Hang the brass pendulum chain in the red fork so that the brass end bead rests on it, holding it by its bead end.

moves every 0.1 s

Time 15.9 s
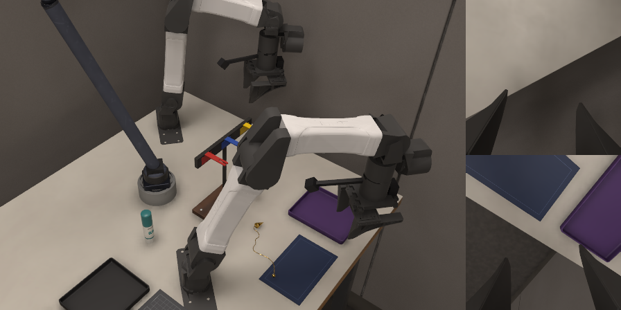C541 R565714436501600501481499598075 L513714563501600499481501598075

R500500500500500500493
R498500499500497500500
R494500497500493499492
R486501494500487499500
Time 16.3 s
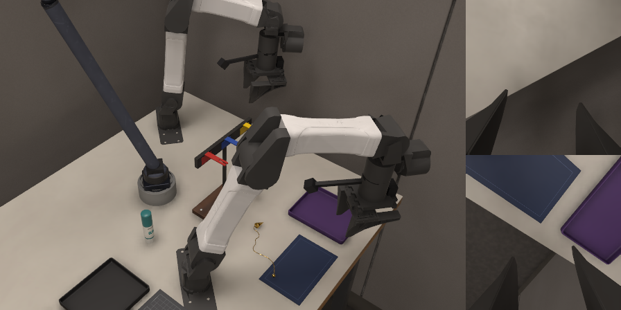C541 R563714436500600501479499598061 L514714563501600499481501598075

R479501491500481498493
R474502489500476498500
R471503487500472498493
R471504487500470498500
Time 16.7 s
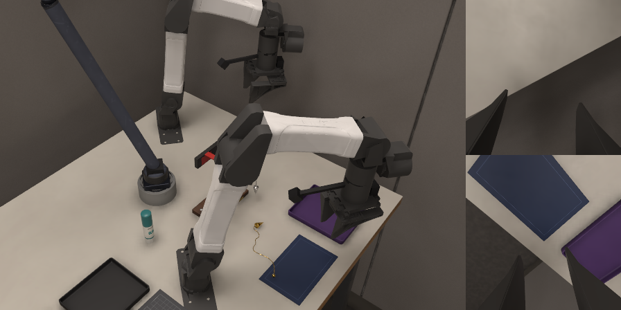C541 R554715433499600501460499592047 L514714563501600499481501598075

R471505486500469498493
R472507486500469498500
R472510486500469498493
R473513486500469498500
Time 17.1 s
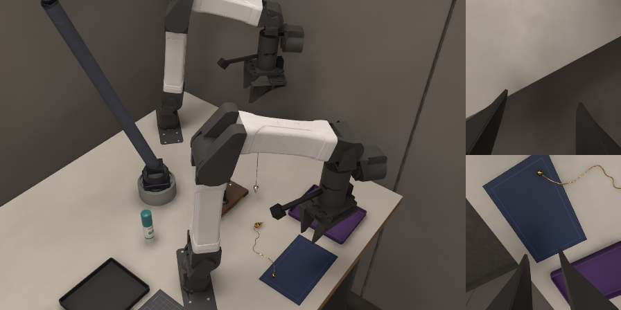C541 R543717429499600501437499578033 L514714563501600499481501598075

R474515486500469498493
R476518487500468497500
R478521489499468497500
R482525491499469497500
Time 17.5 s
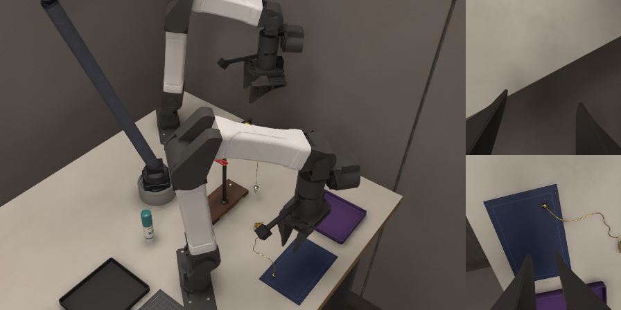C541 R533722425498600500418499558026 L514714563501600499481501598075

R487527492499470497500
R493527493500472497500
R498526495500475496500
R502522496500479496500
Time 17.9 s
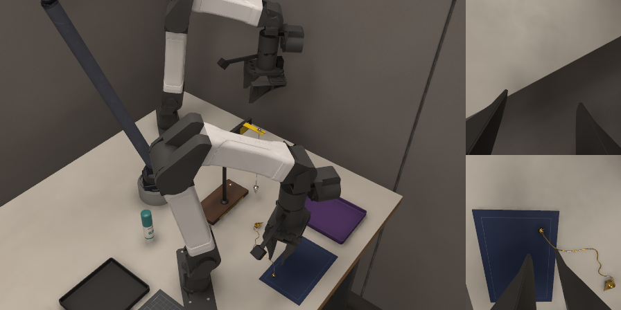C541 R527731423498600500407498537026 L514714563501600499481501598075

R505518498500483496500
R507512499
hold
hold
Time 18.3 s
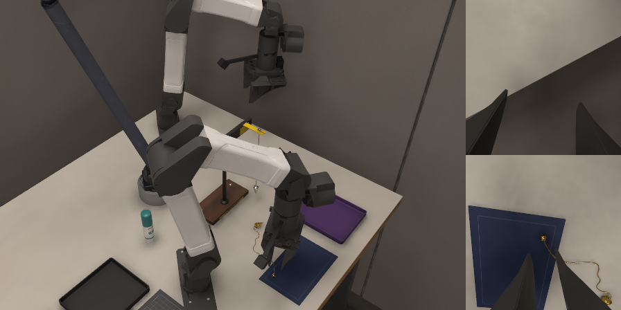C541 R527734423500600500404500527026 L514714563501600499481501598075

hold
R503501499
R501505497
R500510496
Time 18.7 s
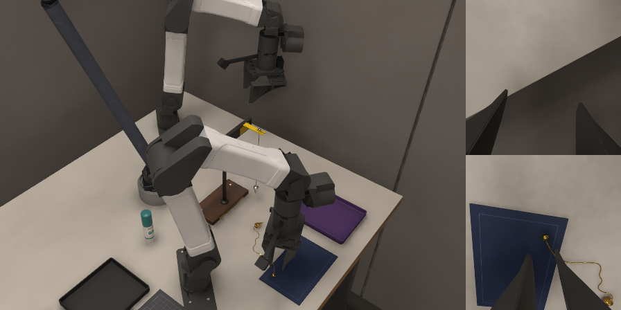C541 R528735423500600500403500526026 L514714563501600499481501598075

R500514495
R501516496500499499500
R502516497
R504515498
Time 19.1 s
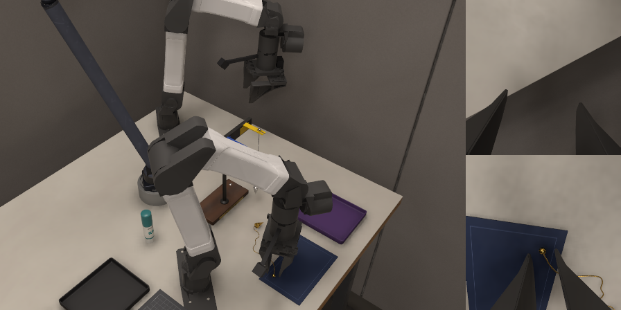C541 R526740421499600500403499526026 L514714563501600499481501598075

R505513500
R505510500
R505508501
R504507501
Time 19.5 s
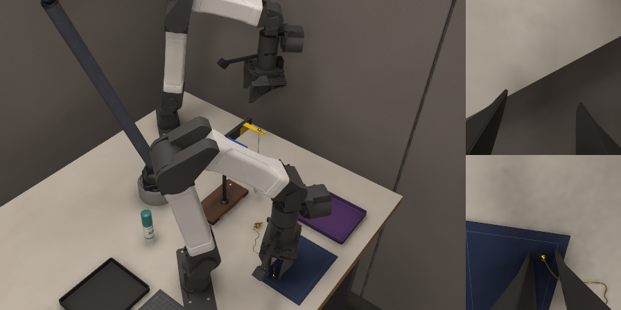C541 R526742421499600500403499526025 L514714563501600499481501598075

hold
hold
R504501501
R502497501500500499497
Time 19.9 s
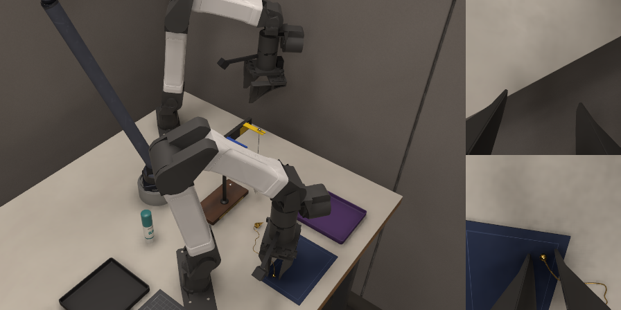C541 R526742421499600499403500526025 L514714563501600499481501598075

R501497501500500500500
hold
R499498500500501501497
hold
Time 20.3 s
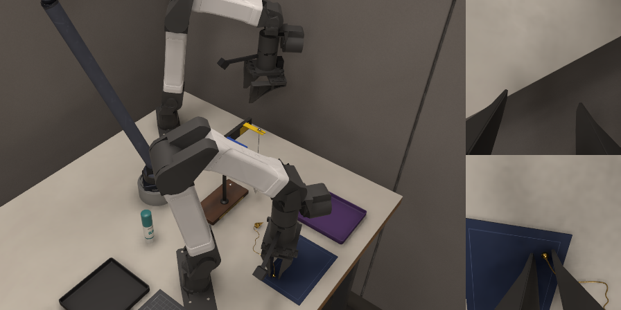C541 R527741421500600499403500525019 L514714563501600499481501598075

R499499500500501501497
hold
R499500501500500501497
hold
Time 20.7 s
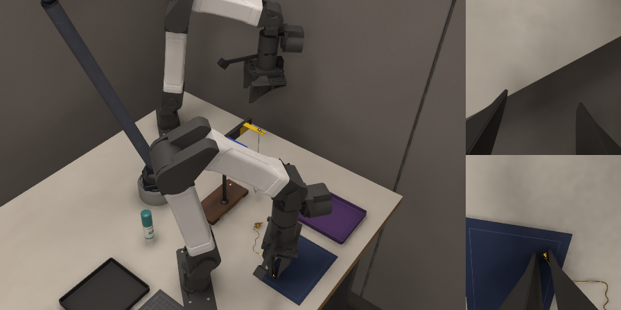C541 R527741421500600499403500525013 L514714563501600499481501598075

R498500500500500501497
hold
R499500500500501500497
hold
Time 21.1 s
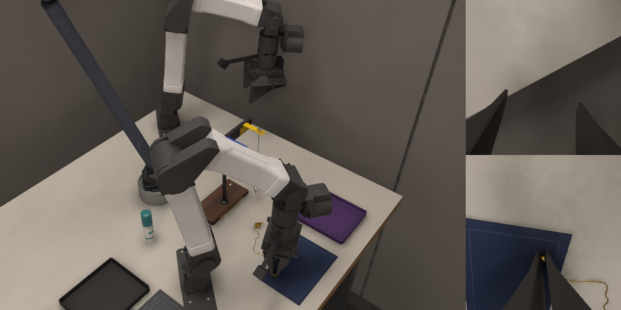C541 R527741421499600499403500525007 L514714563501600499481501598075

hold
R498498501
R497489503503500500497
R496477508505500500500
R492463518509500500500
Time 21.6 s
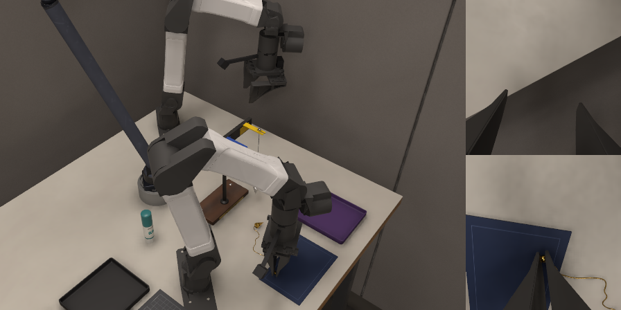C541 R527739422502600501403501525006 L514714563501600499481501598075

R486453529512499500500
R479450539515500501500
R474450546516500503500
R472451550516501504500
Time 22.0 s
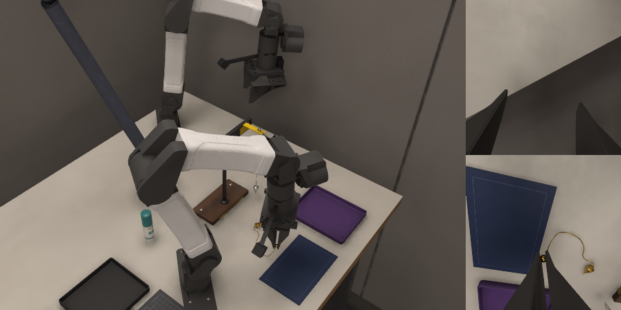C541 R527724432508599514402505521006 L514714563501600499481501598075

R472452551517501504500
R473452550516502503500
R475453548516503503500
R478456542515503503500
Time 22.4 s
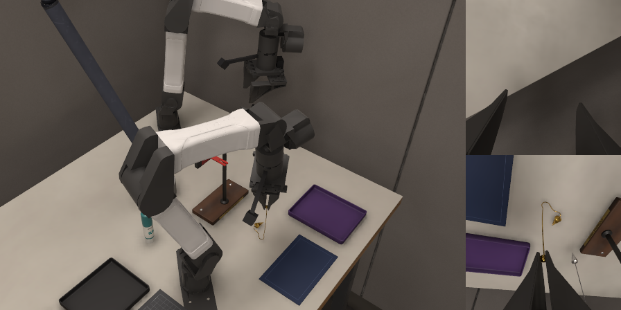C541 R522709448509595530402503518006 L514714563501600499481501598075

R482459534513503503500
R485462525511503503500
R488464517509502503500
R491465510508501503500
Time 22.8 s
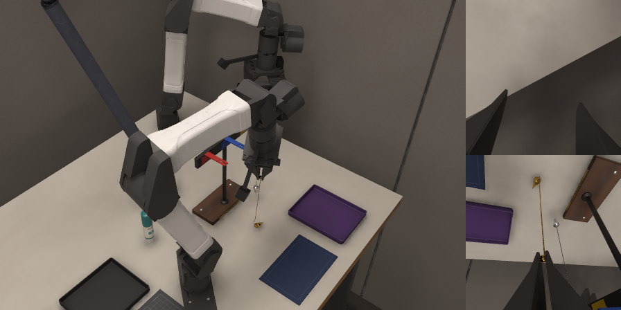C541 R519697458510590542402502519006 L514714563501600499481501598075

R493465504507500502500
R493466501506499502500
R493469499
R493475498
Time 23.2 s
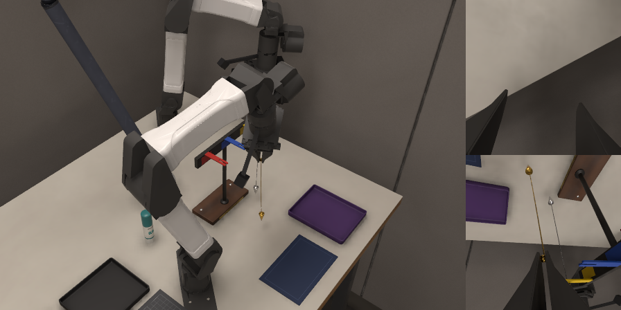C541 R519686459512586549402502520006 L514714563501600499481501598075

R493481498500498503500
R493489497
R493495497
hold
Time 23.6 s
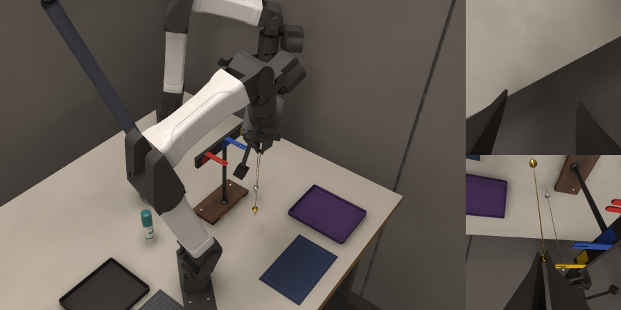C541 R518681459511586549402501520006 L514714563501600499481501598075

hold
hold
hold
hold
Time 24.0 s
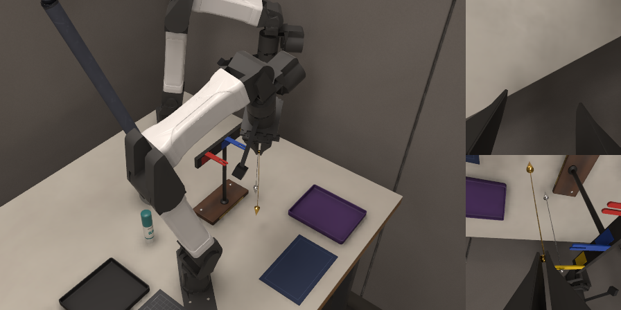C541 R518681459510587549402500520006 L514714563501600499481501598075

hold
hold
hold
hold
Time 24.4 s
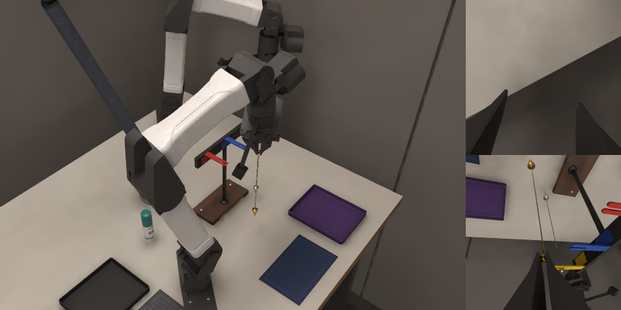C541 R518681459510587549402500520006 L514714563501600499481501598075

hold
hold
hold
hold
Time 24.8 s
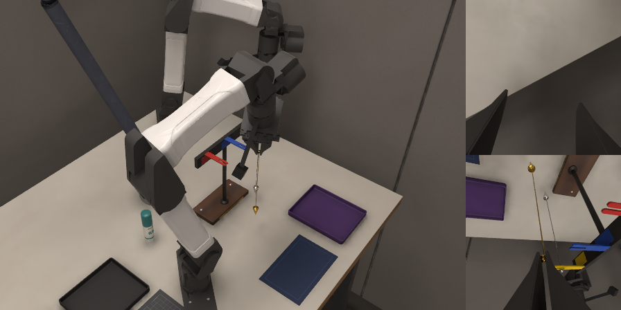C541 R518681459510587549402500520006 L514714563501600499481501598075

hold
hold
hold
hold
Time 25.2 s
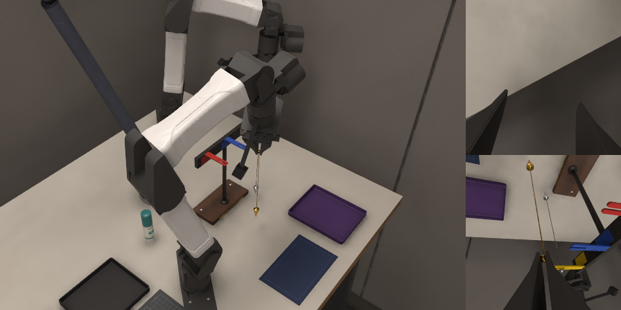C541 R518681459510587549402500520006 L514714563501600499481501598075

hold
hold
hold
hold
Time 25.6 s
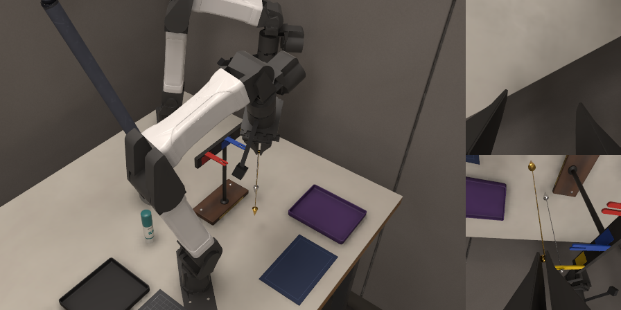C541 R518681459510587549402500520006 L514714563501600499481501598075

hold
hold
hold
hold
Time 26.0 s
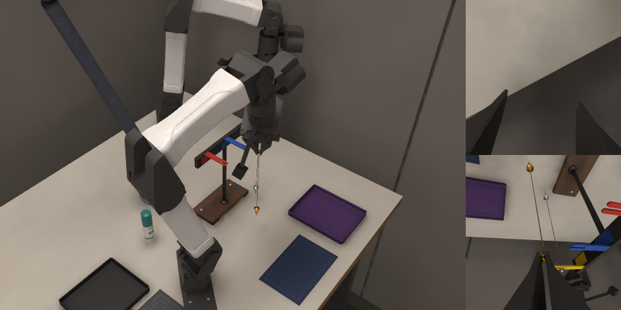C541 R518681459510587549402500520006 L514714563501600499481501598075

hold
hold
hold
hold
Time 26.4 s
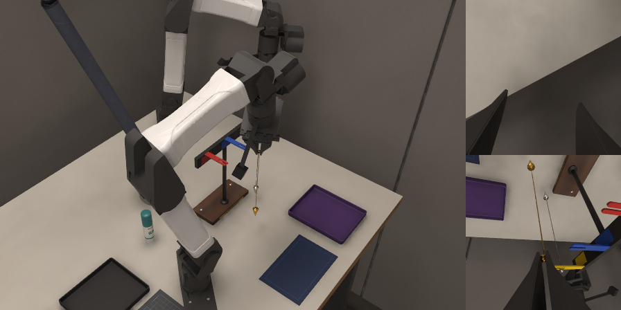C541 R518681459510587549402500520006 L514714563501600499481501598075

hold
hold
hold
hold
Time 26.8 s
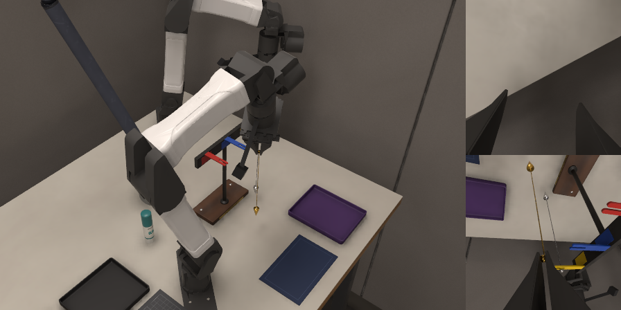C541 R518681459510587549402500520006 L514714563501600499481501598075

R496500498
R494501496501498501500
R491501493500500501500
R487502491500502501500
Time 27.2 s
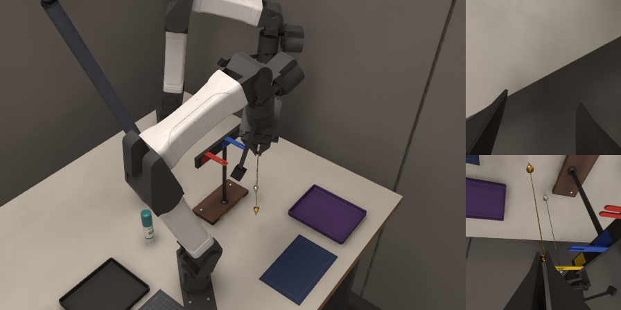C541 R517681458510586549402501519006 L514714563501600499481501598075

R483503490500504501500
R480503488500506501500
R478504486500508501500
R478505485500508501500
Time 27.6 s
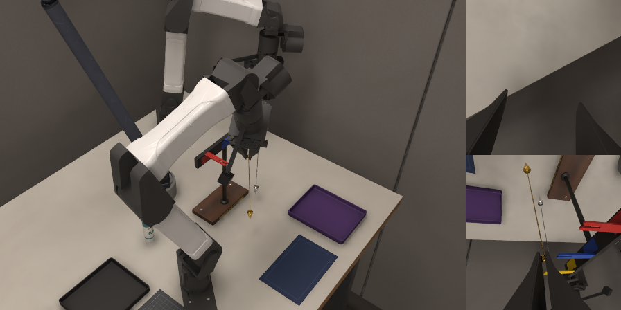C541 R511681455512586550402501522006 L514714563501600499481501598075

R478505485500508502500
R479504487500507502500
R480503488
R482503490499505501500
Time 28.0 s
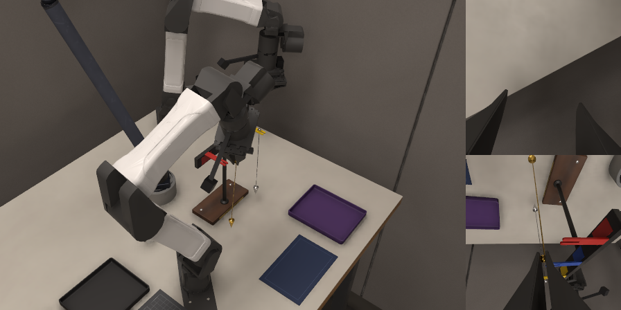C541 R505682452513585551403500526006 L514714563501600499481501598075

R486503492499504501500
R489502494
hold
hold
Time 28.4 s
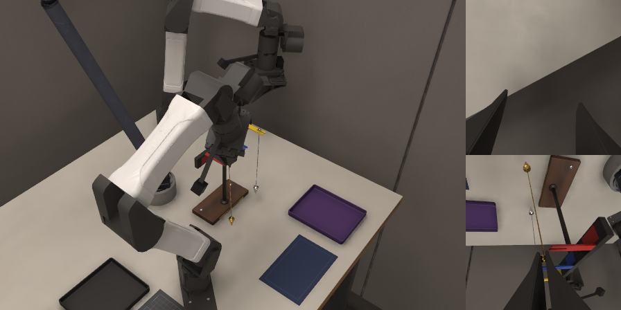C541 R501682451514585551404500527006 L514714563501600499481501598075

hold
hold
hold
R499502498
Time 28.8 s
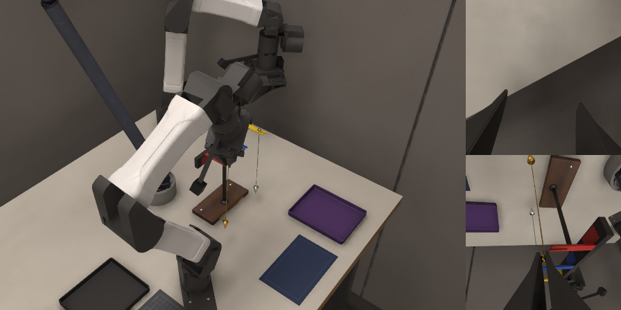C541 R501682450514585551404500528006 L514714563501600499481501598075

hold
hold
hold
R500501498
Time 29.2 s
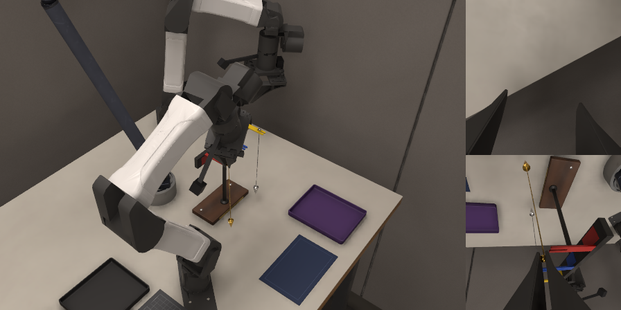C541 R501682450514585551404500528006 L514714563501600499481501598075

hold
hold
hold
hold
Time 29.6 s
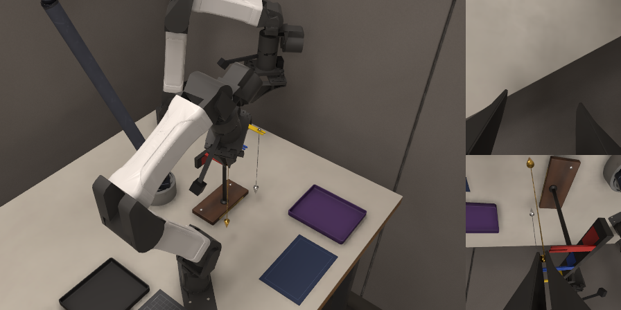C541 R501682450514585551404500528006 L514714563501600499481501598075

hold
hold
hold
hold
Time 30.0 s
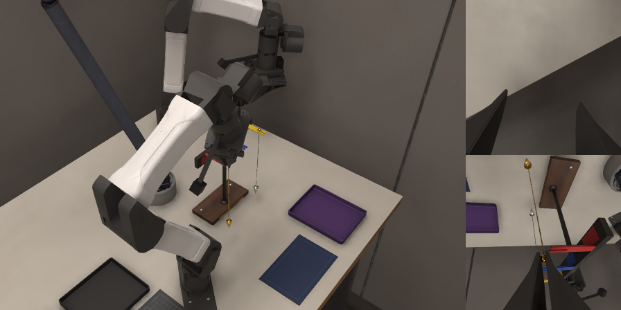C541 R501682450514585551404500528006 L514714563501600499481501598075

hold
hold
hold
hold
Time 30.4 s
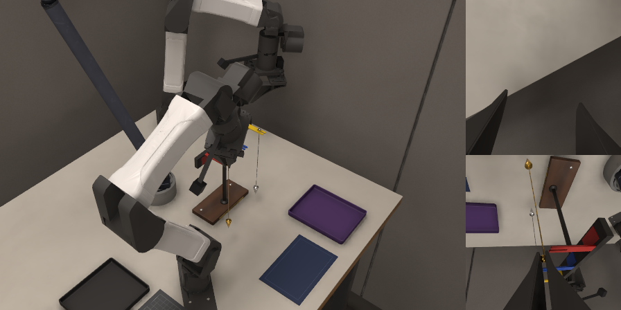C541 R501682450514585551404500528006 L514714563501600499481501598075

hold
hold
hold
hold
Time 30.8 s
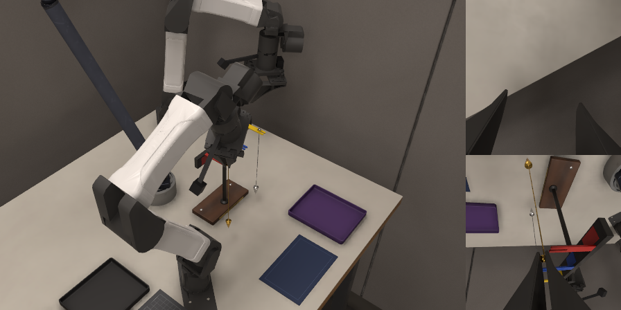C541 R501682450514585551404500528006 L514714563501600499481501598075

hold
hold
hold
hold
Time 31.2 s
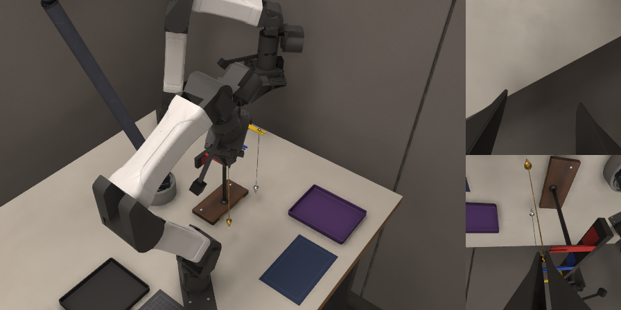C541 R501682450514585551404500528006 L514714563501600499481501598075

hold
hold
hold
hold
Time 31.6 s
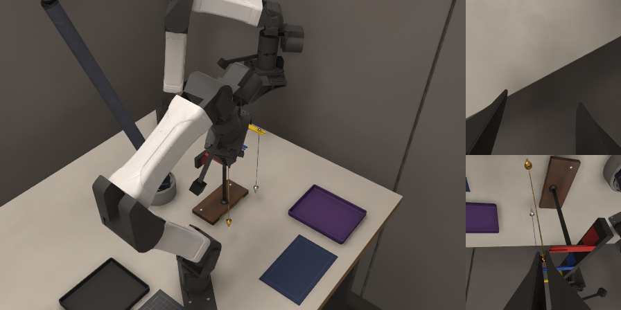C541 R501682450514585551404500528006 L514714563501600499481501598075

hold
hold
hold
hold
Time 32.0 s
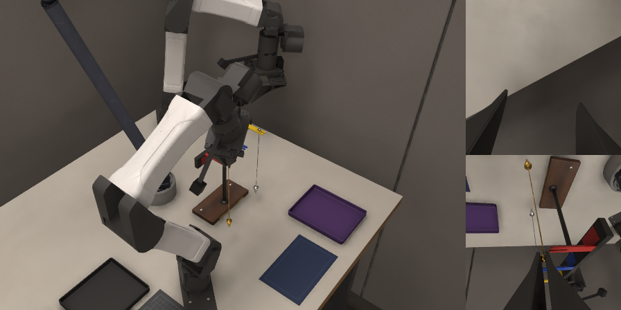C541 R501682450514585551404500528006 L514714563501600499481501598075

hold
hold
hold
hold
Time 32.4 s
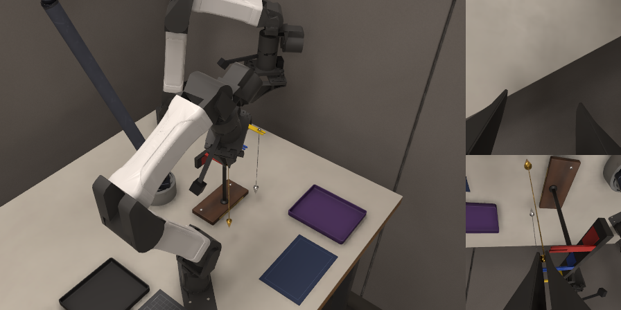C541 R501682450514585551404500528006 L514714563501600499481501598075

hold
hold
hold
hold
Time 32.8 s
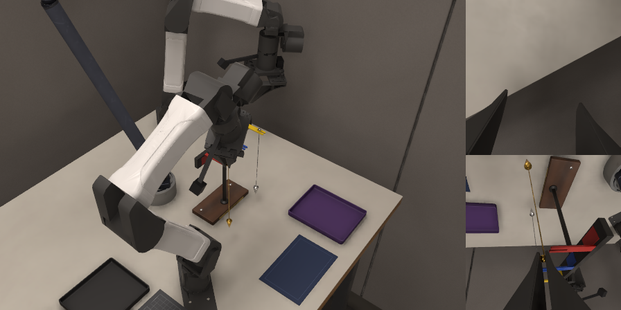C541 R501682450514585551404500528006 L514714563501600499481501598075

hold
hold
hold
hold
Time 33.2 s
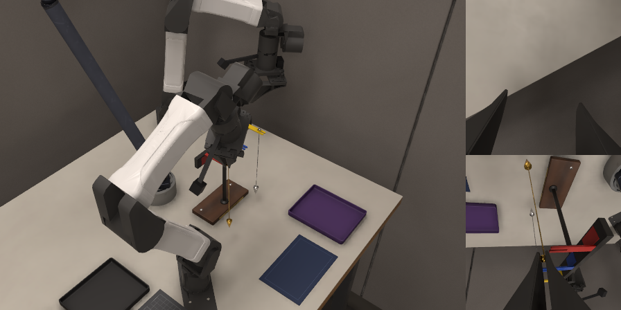C541 R501682450514585551404500528006 L514714563501600499481501598075

hold
hold
R501500502500499500500
R501500506500498500500
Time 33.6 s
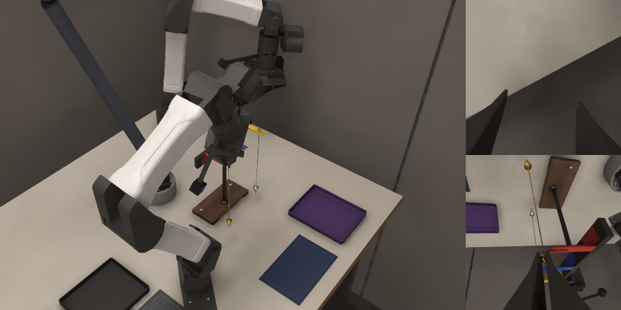C541 R501682450514585550404499528006 L513714563501600499481501598075

R500500508501496499500
R498500509501495499500
R497500509501495499500
R496500509501495499500
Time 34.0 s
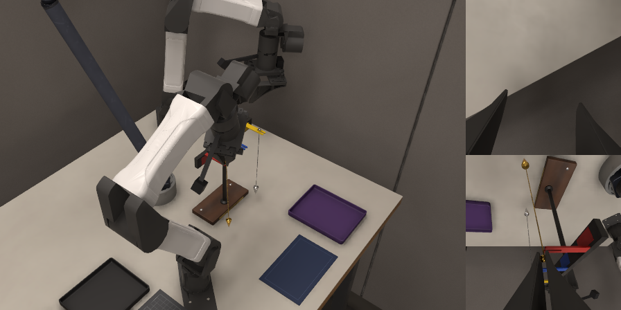C541 R500683453511585551402499522006 L514714563501600499481501598075

R496501508501495499500
R496501508501496499500
R497501507501496499500
R498500506501497499500
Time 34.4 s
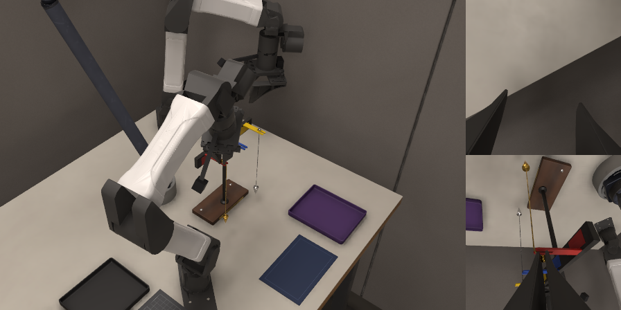C541 R498683454508585552401499516006 L514714563501600499481501598075

hold
hold
hold
R502500502
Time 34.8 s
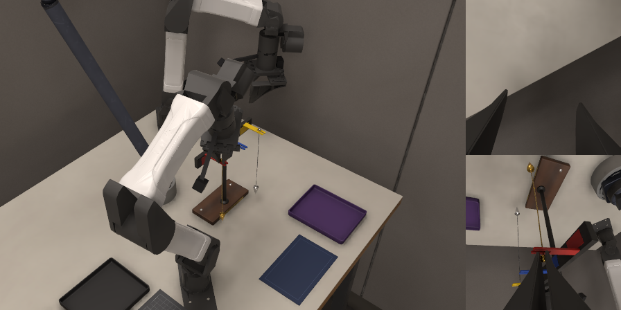C541 R498683455507585552401500514006 L513714563501600499481501598075

hold
hold
hold
hold
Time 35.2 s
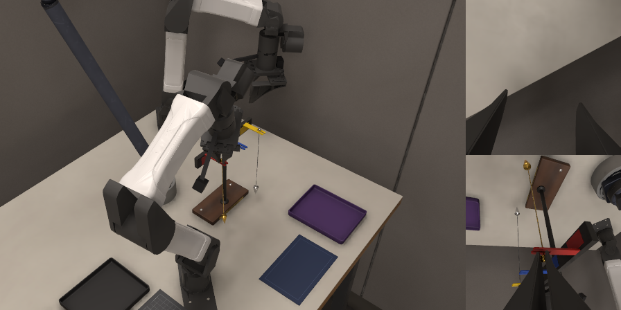C541 R498683455507585552401500514006 L513714563501600499481501598075

hold
hold
hold
hold
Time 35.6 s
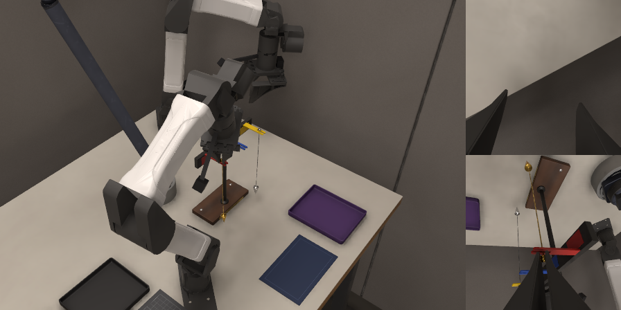C541 R498683455507585552401500514006 L513714563501600499481501598075

hold
hold
hold
hold
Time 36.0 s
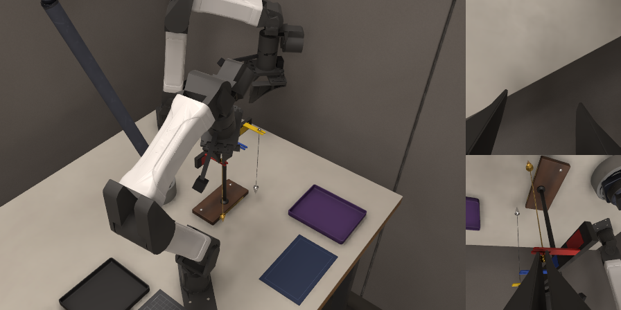C541 R498683455507585552401500514006 L513714563501600499481501598075

hold
hold
hold
hold
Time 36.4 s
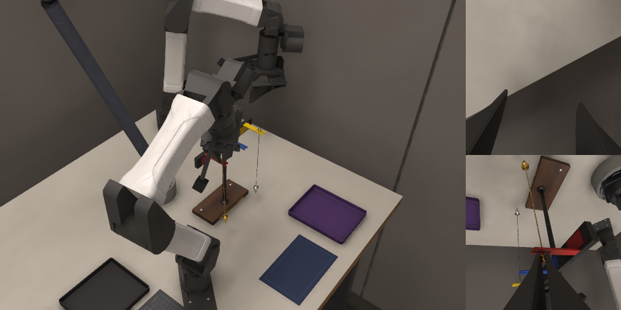C541 R498683455507585552401500514006 L513714563501600499481501598075

hold
hold
hold
hold
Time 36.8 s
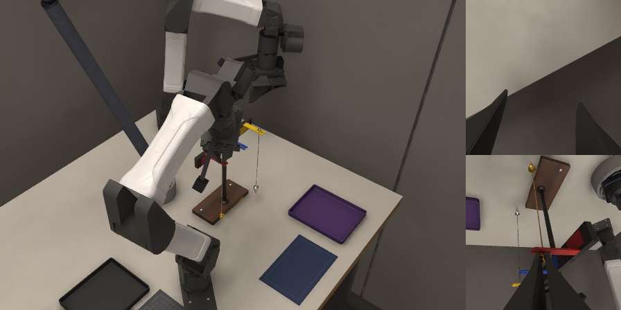C541 R498683455507585552401500514006 L513714563501600499481501598075

hold
hold
hold
hold
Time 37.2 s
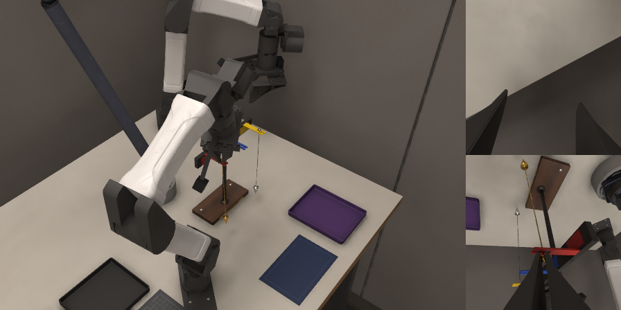C541 R498683455507585552401500514006 L513714563501600499481501598075

hold
hold
hold
hold
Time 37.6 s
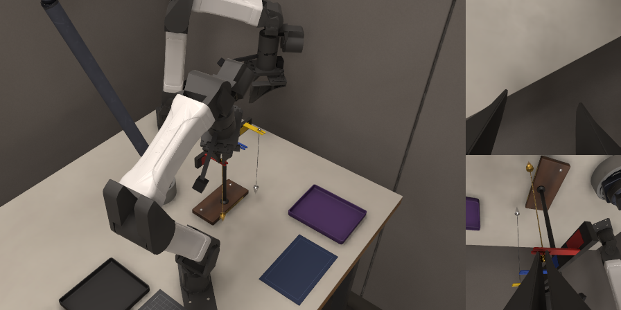C541 R498683455507585552401500514006 L513714563501600499481501598075

hold
hold
hold
hold
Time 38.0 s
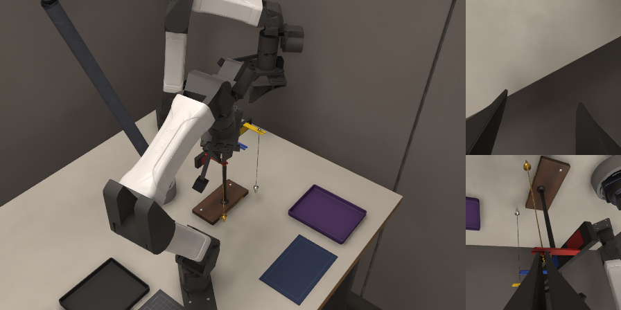C541 R498683455507585552401500514006 L513714563501600499481501598075

hold
hold
hold
R502502502
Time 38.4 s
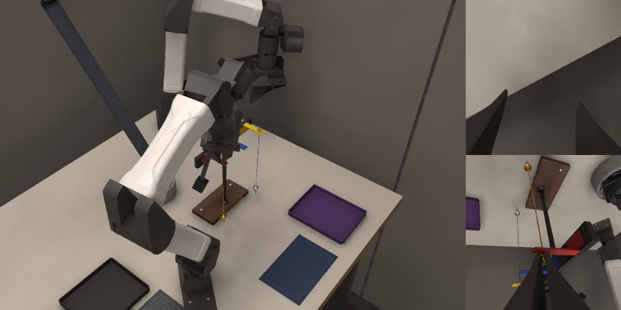C541 R498683455507585553401500514006 L513714563501600499481501598075

R503503503
R504504503
R504503504500502500526
hold
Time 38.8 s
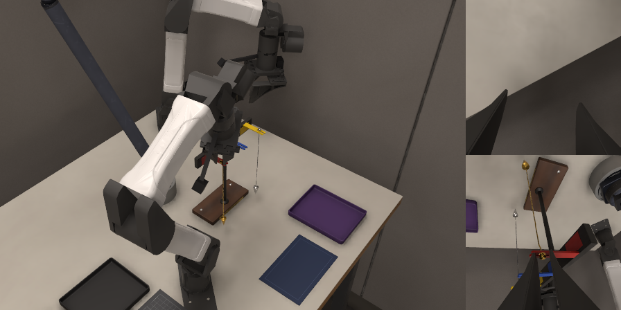C541 R497684455506585552401498515026 L513714563501600499481501598075

R505501503501501498500
hold
R504499502501501498503
R502495500502502499500
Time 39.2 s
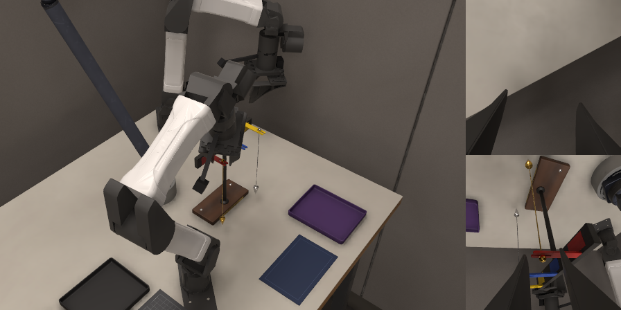C541 R498684455507585552401499515035 L514714563501600499481501598075

R500490498503503500503
R502486496505506500500
R504486494505509500503
R507487490505513500500
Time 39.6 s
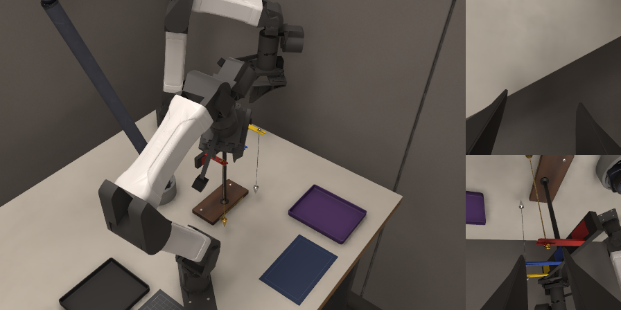C541 R500681455512582556402500521041 L513714563501600499481501598075

R510489488504516500504
R513491486502519501500
R515493485501521501503
R516496485500522501500
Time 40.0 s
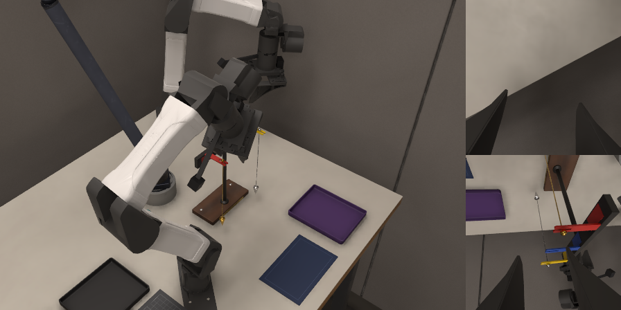C541 R505678451524580555408500539048 L513714563501600499481501598075

R517498486500522500500
R518498487500521500500
R519497488501520499500
R517497490501518499500
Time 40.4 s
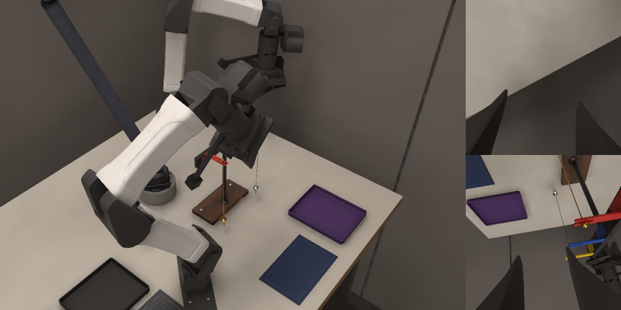C541 R509677447534580549418500557048 L513714563501600499481501598075

R515497492501515499503
R512498494501512499500
R509498495501509499500
hold
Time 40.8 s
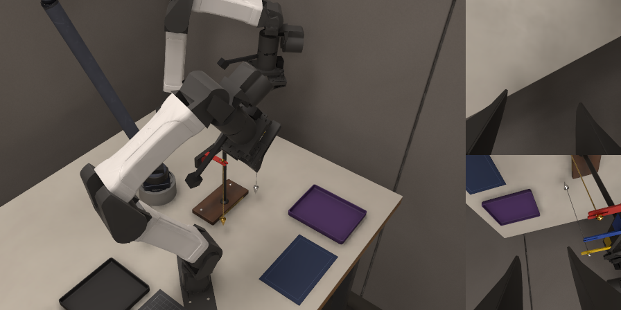C541 R512677445539580546424500565051 L513714563501600499481501598075

R504499499501504499500
hold
hold
R503499500500502499500
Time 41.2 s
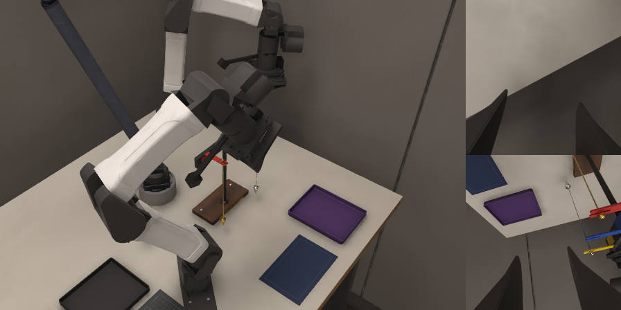C541 R512677445540580545425500566051 L513714563501600499481501598075

hold
hold
hold
hold
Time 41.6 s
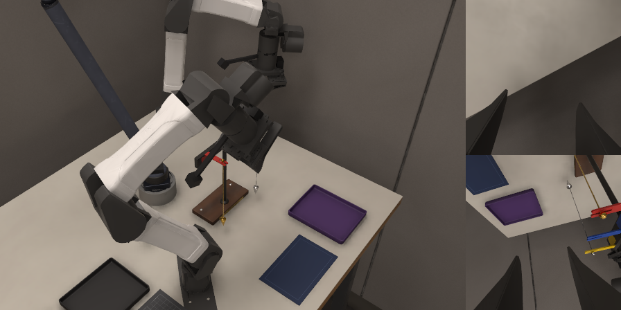C541 R513677445540580545426500567051 L513714563501600499481501598075

hold
hold
hold
hold
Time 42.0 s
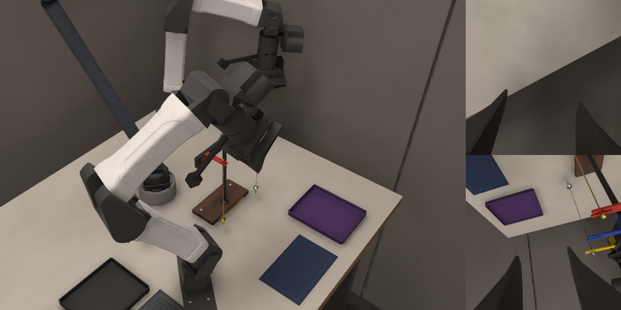C541 R513677445540580545426500567051 L513714563501600499481501598075

hold
hold
hold
hold
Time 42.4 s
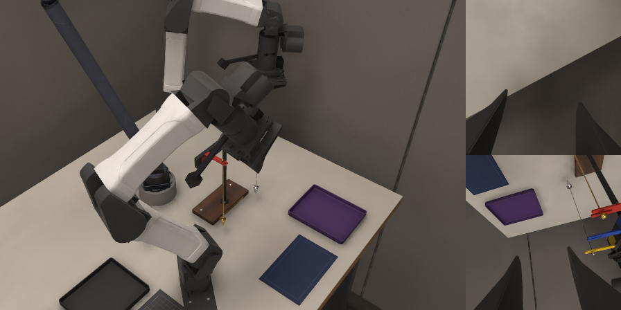C541 R513677445540580545426500567051 L513714563501600499481501598075

hold
hold
hold
hold
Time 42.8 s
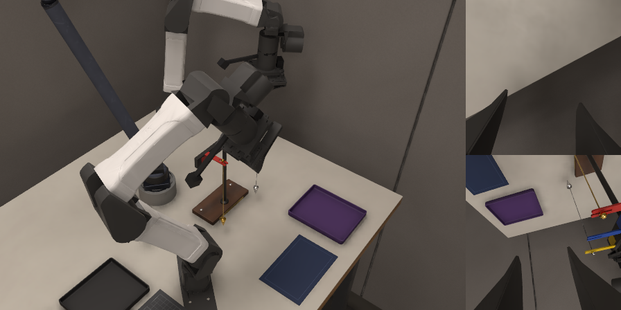C541 R513677445540580545426500567051 L513714563501600499481501598075

hold
hold
hold
hold
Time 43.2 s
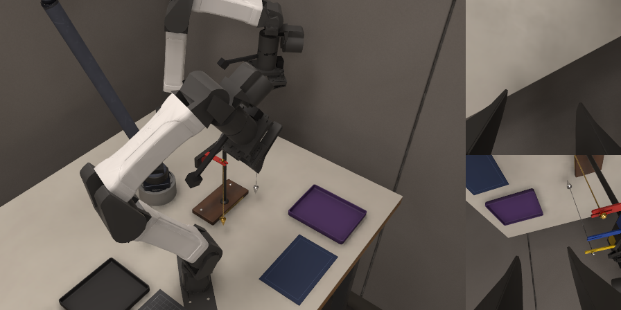C541 R513677445540580545426500567051 L513714563501600499481501598075

hold
hold
hold
hold
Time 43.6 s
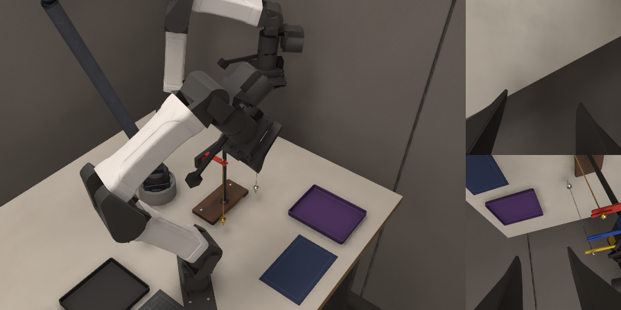C541 R513677445540580545426500567051 L513714563501600499481501598075

hold
hold
hold
hold
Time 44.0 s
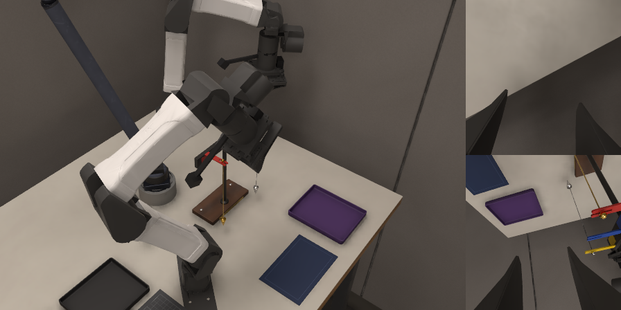C541 R513677445540580545426500567051 L513714563501600499481501598075

done
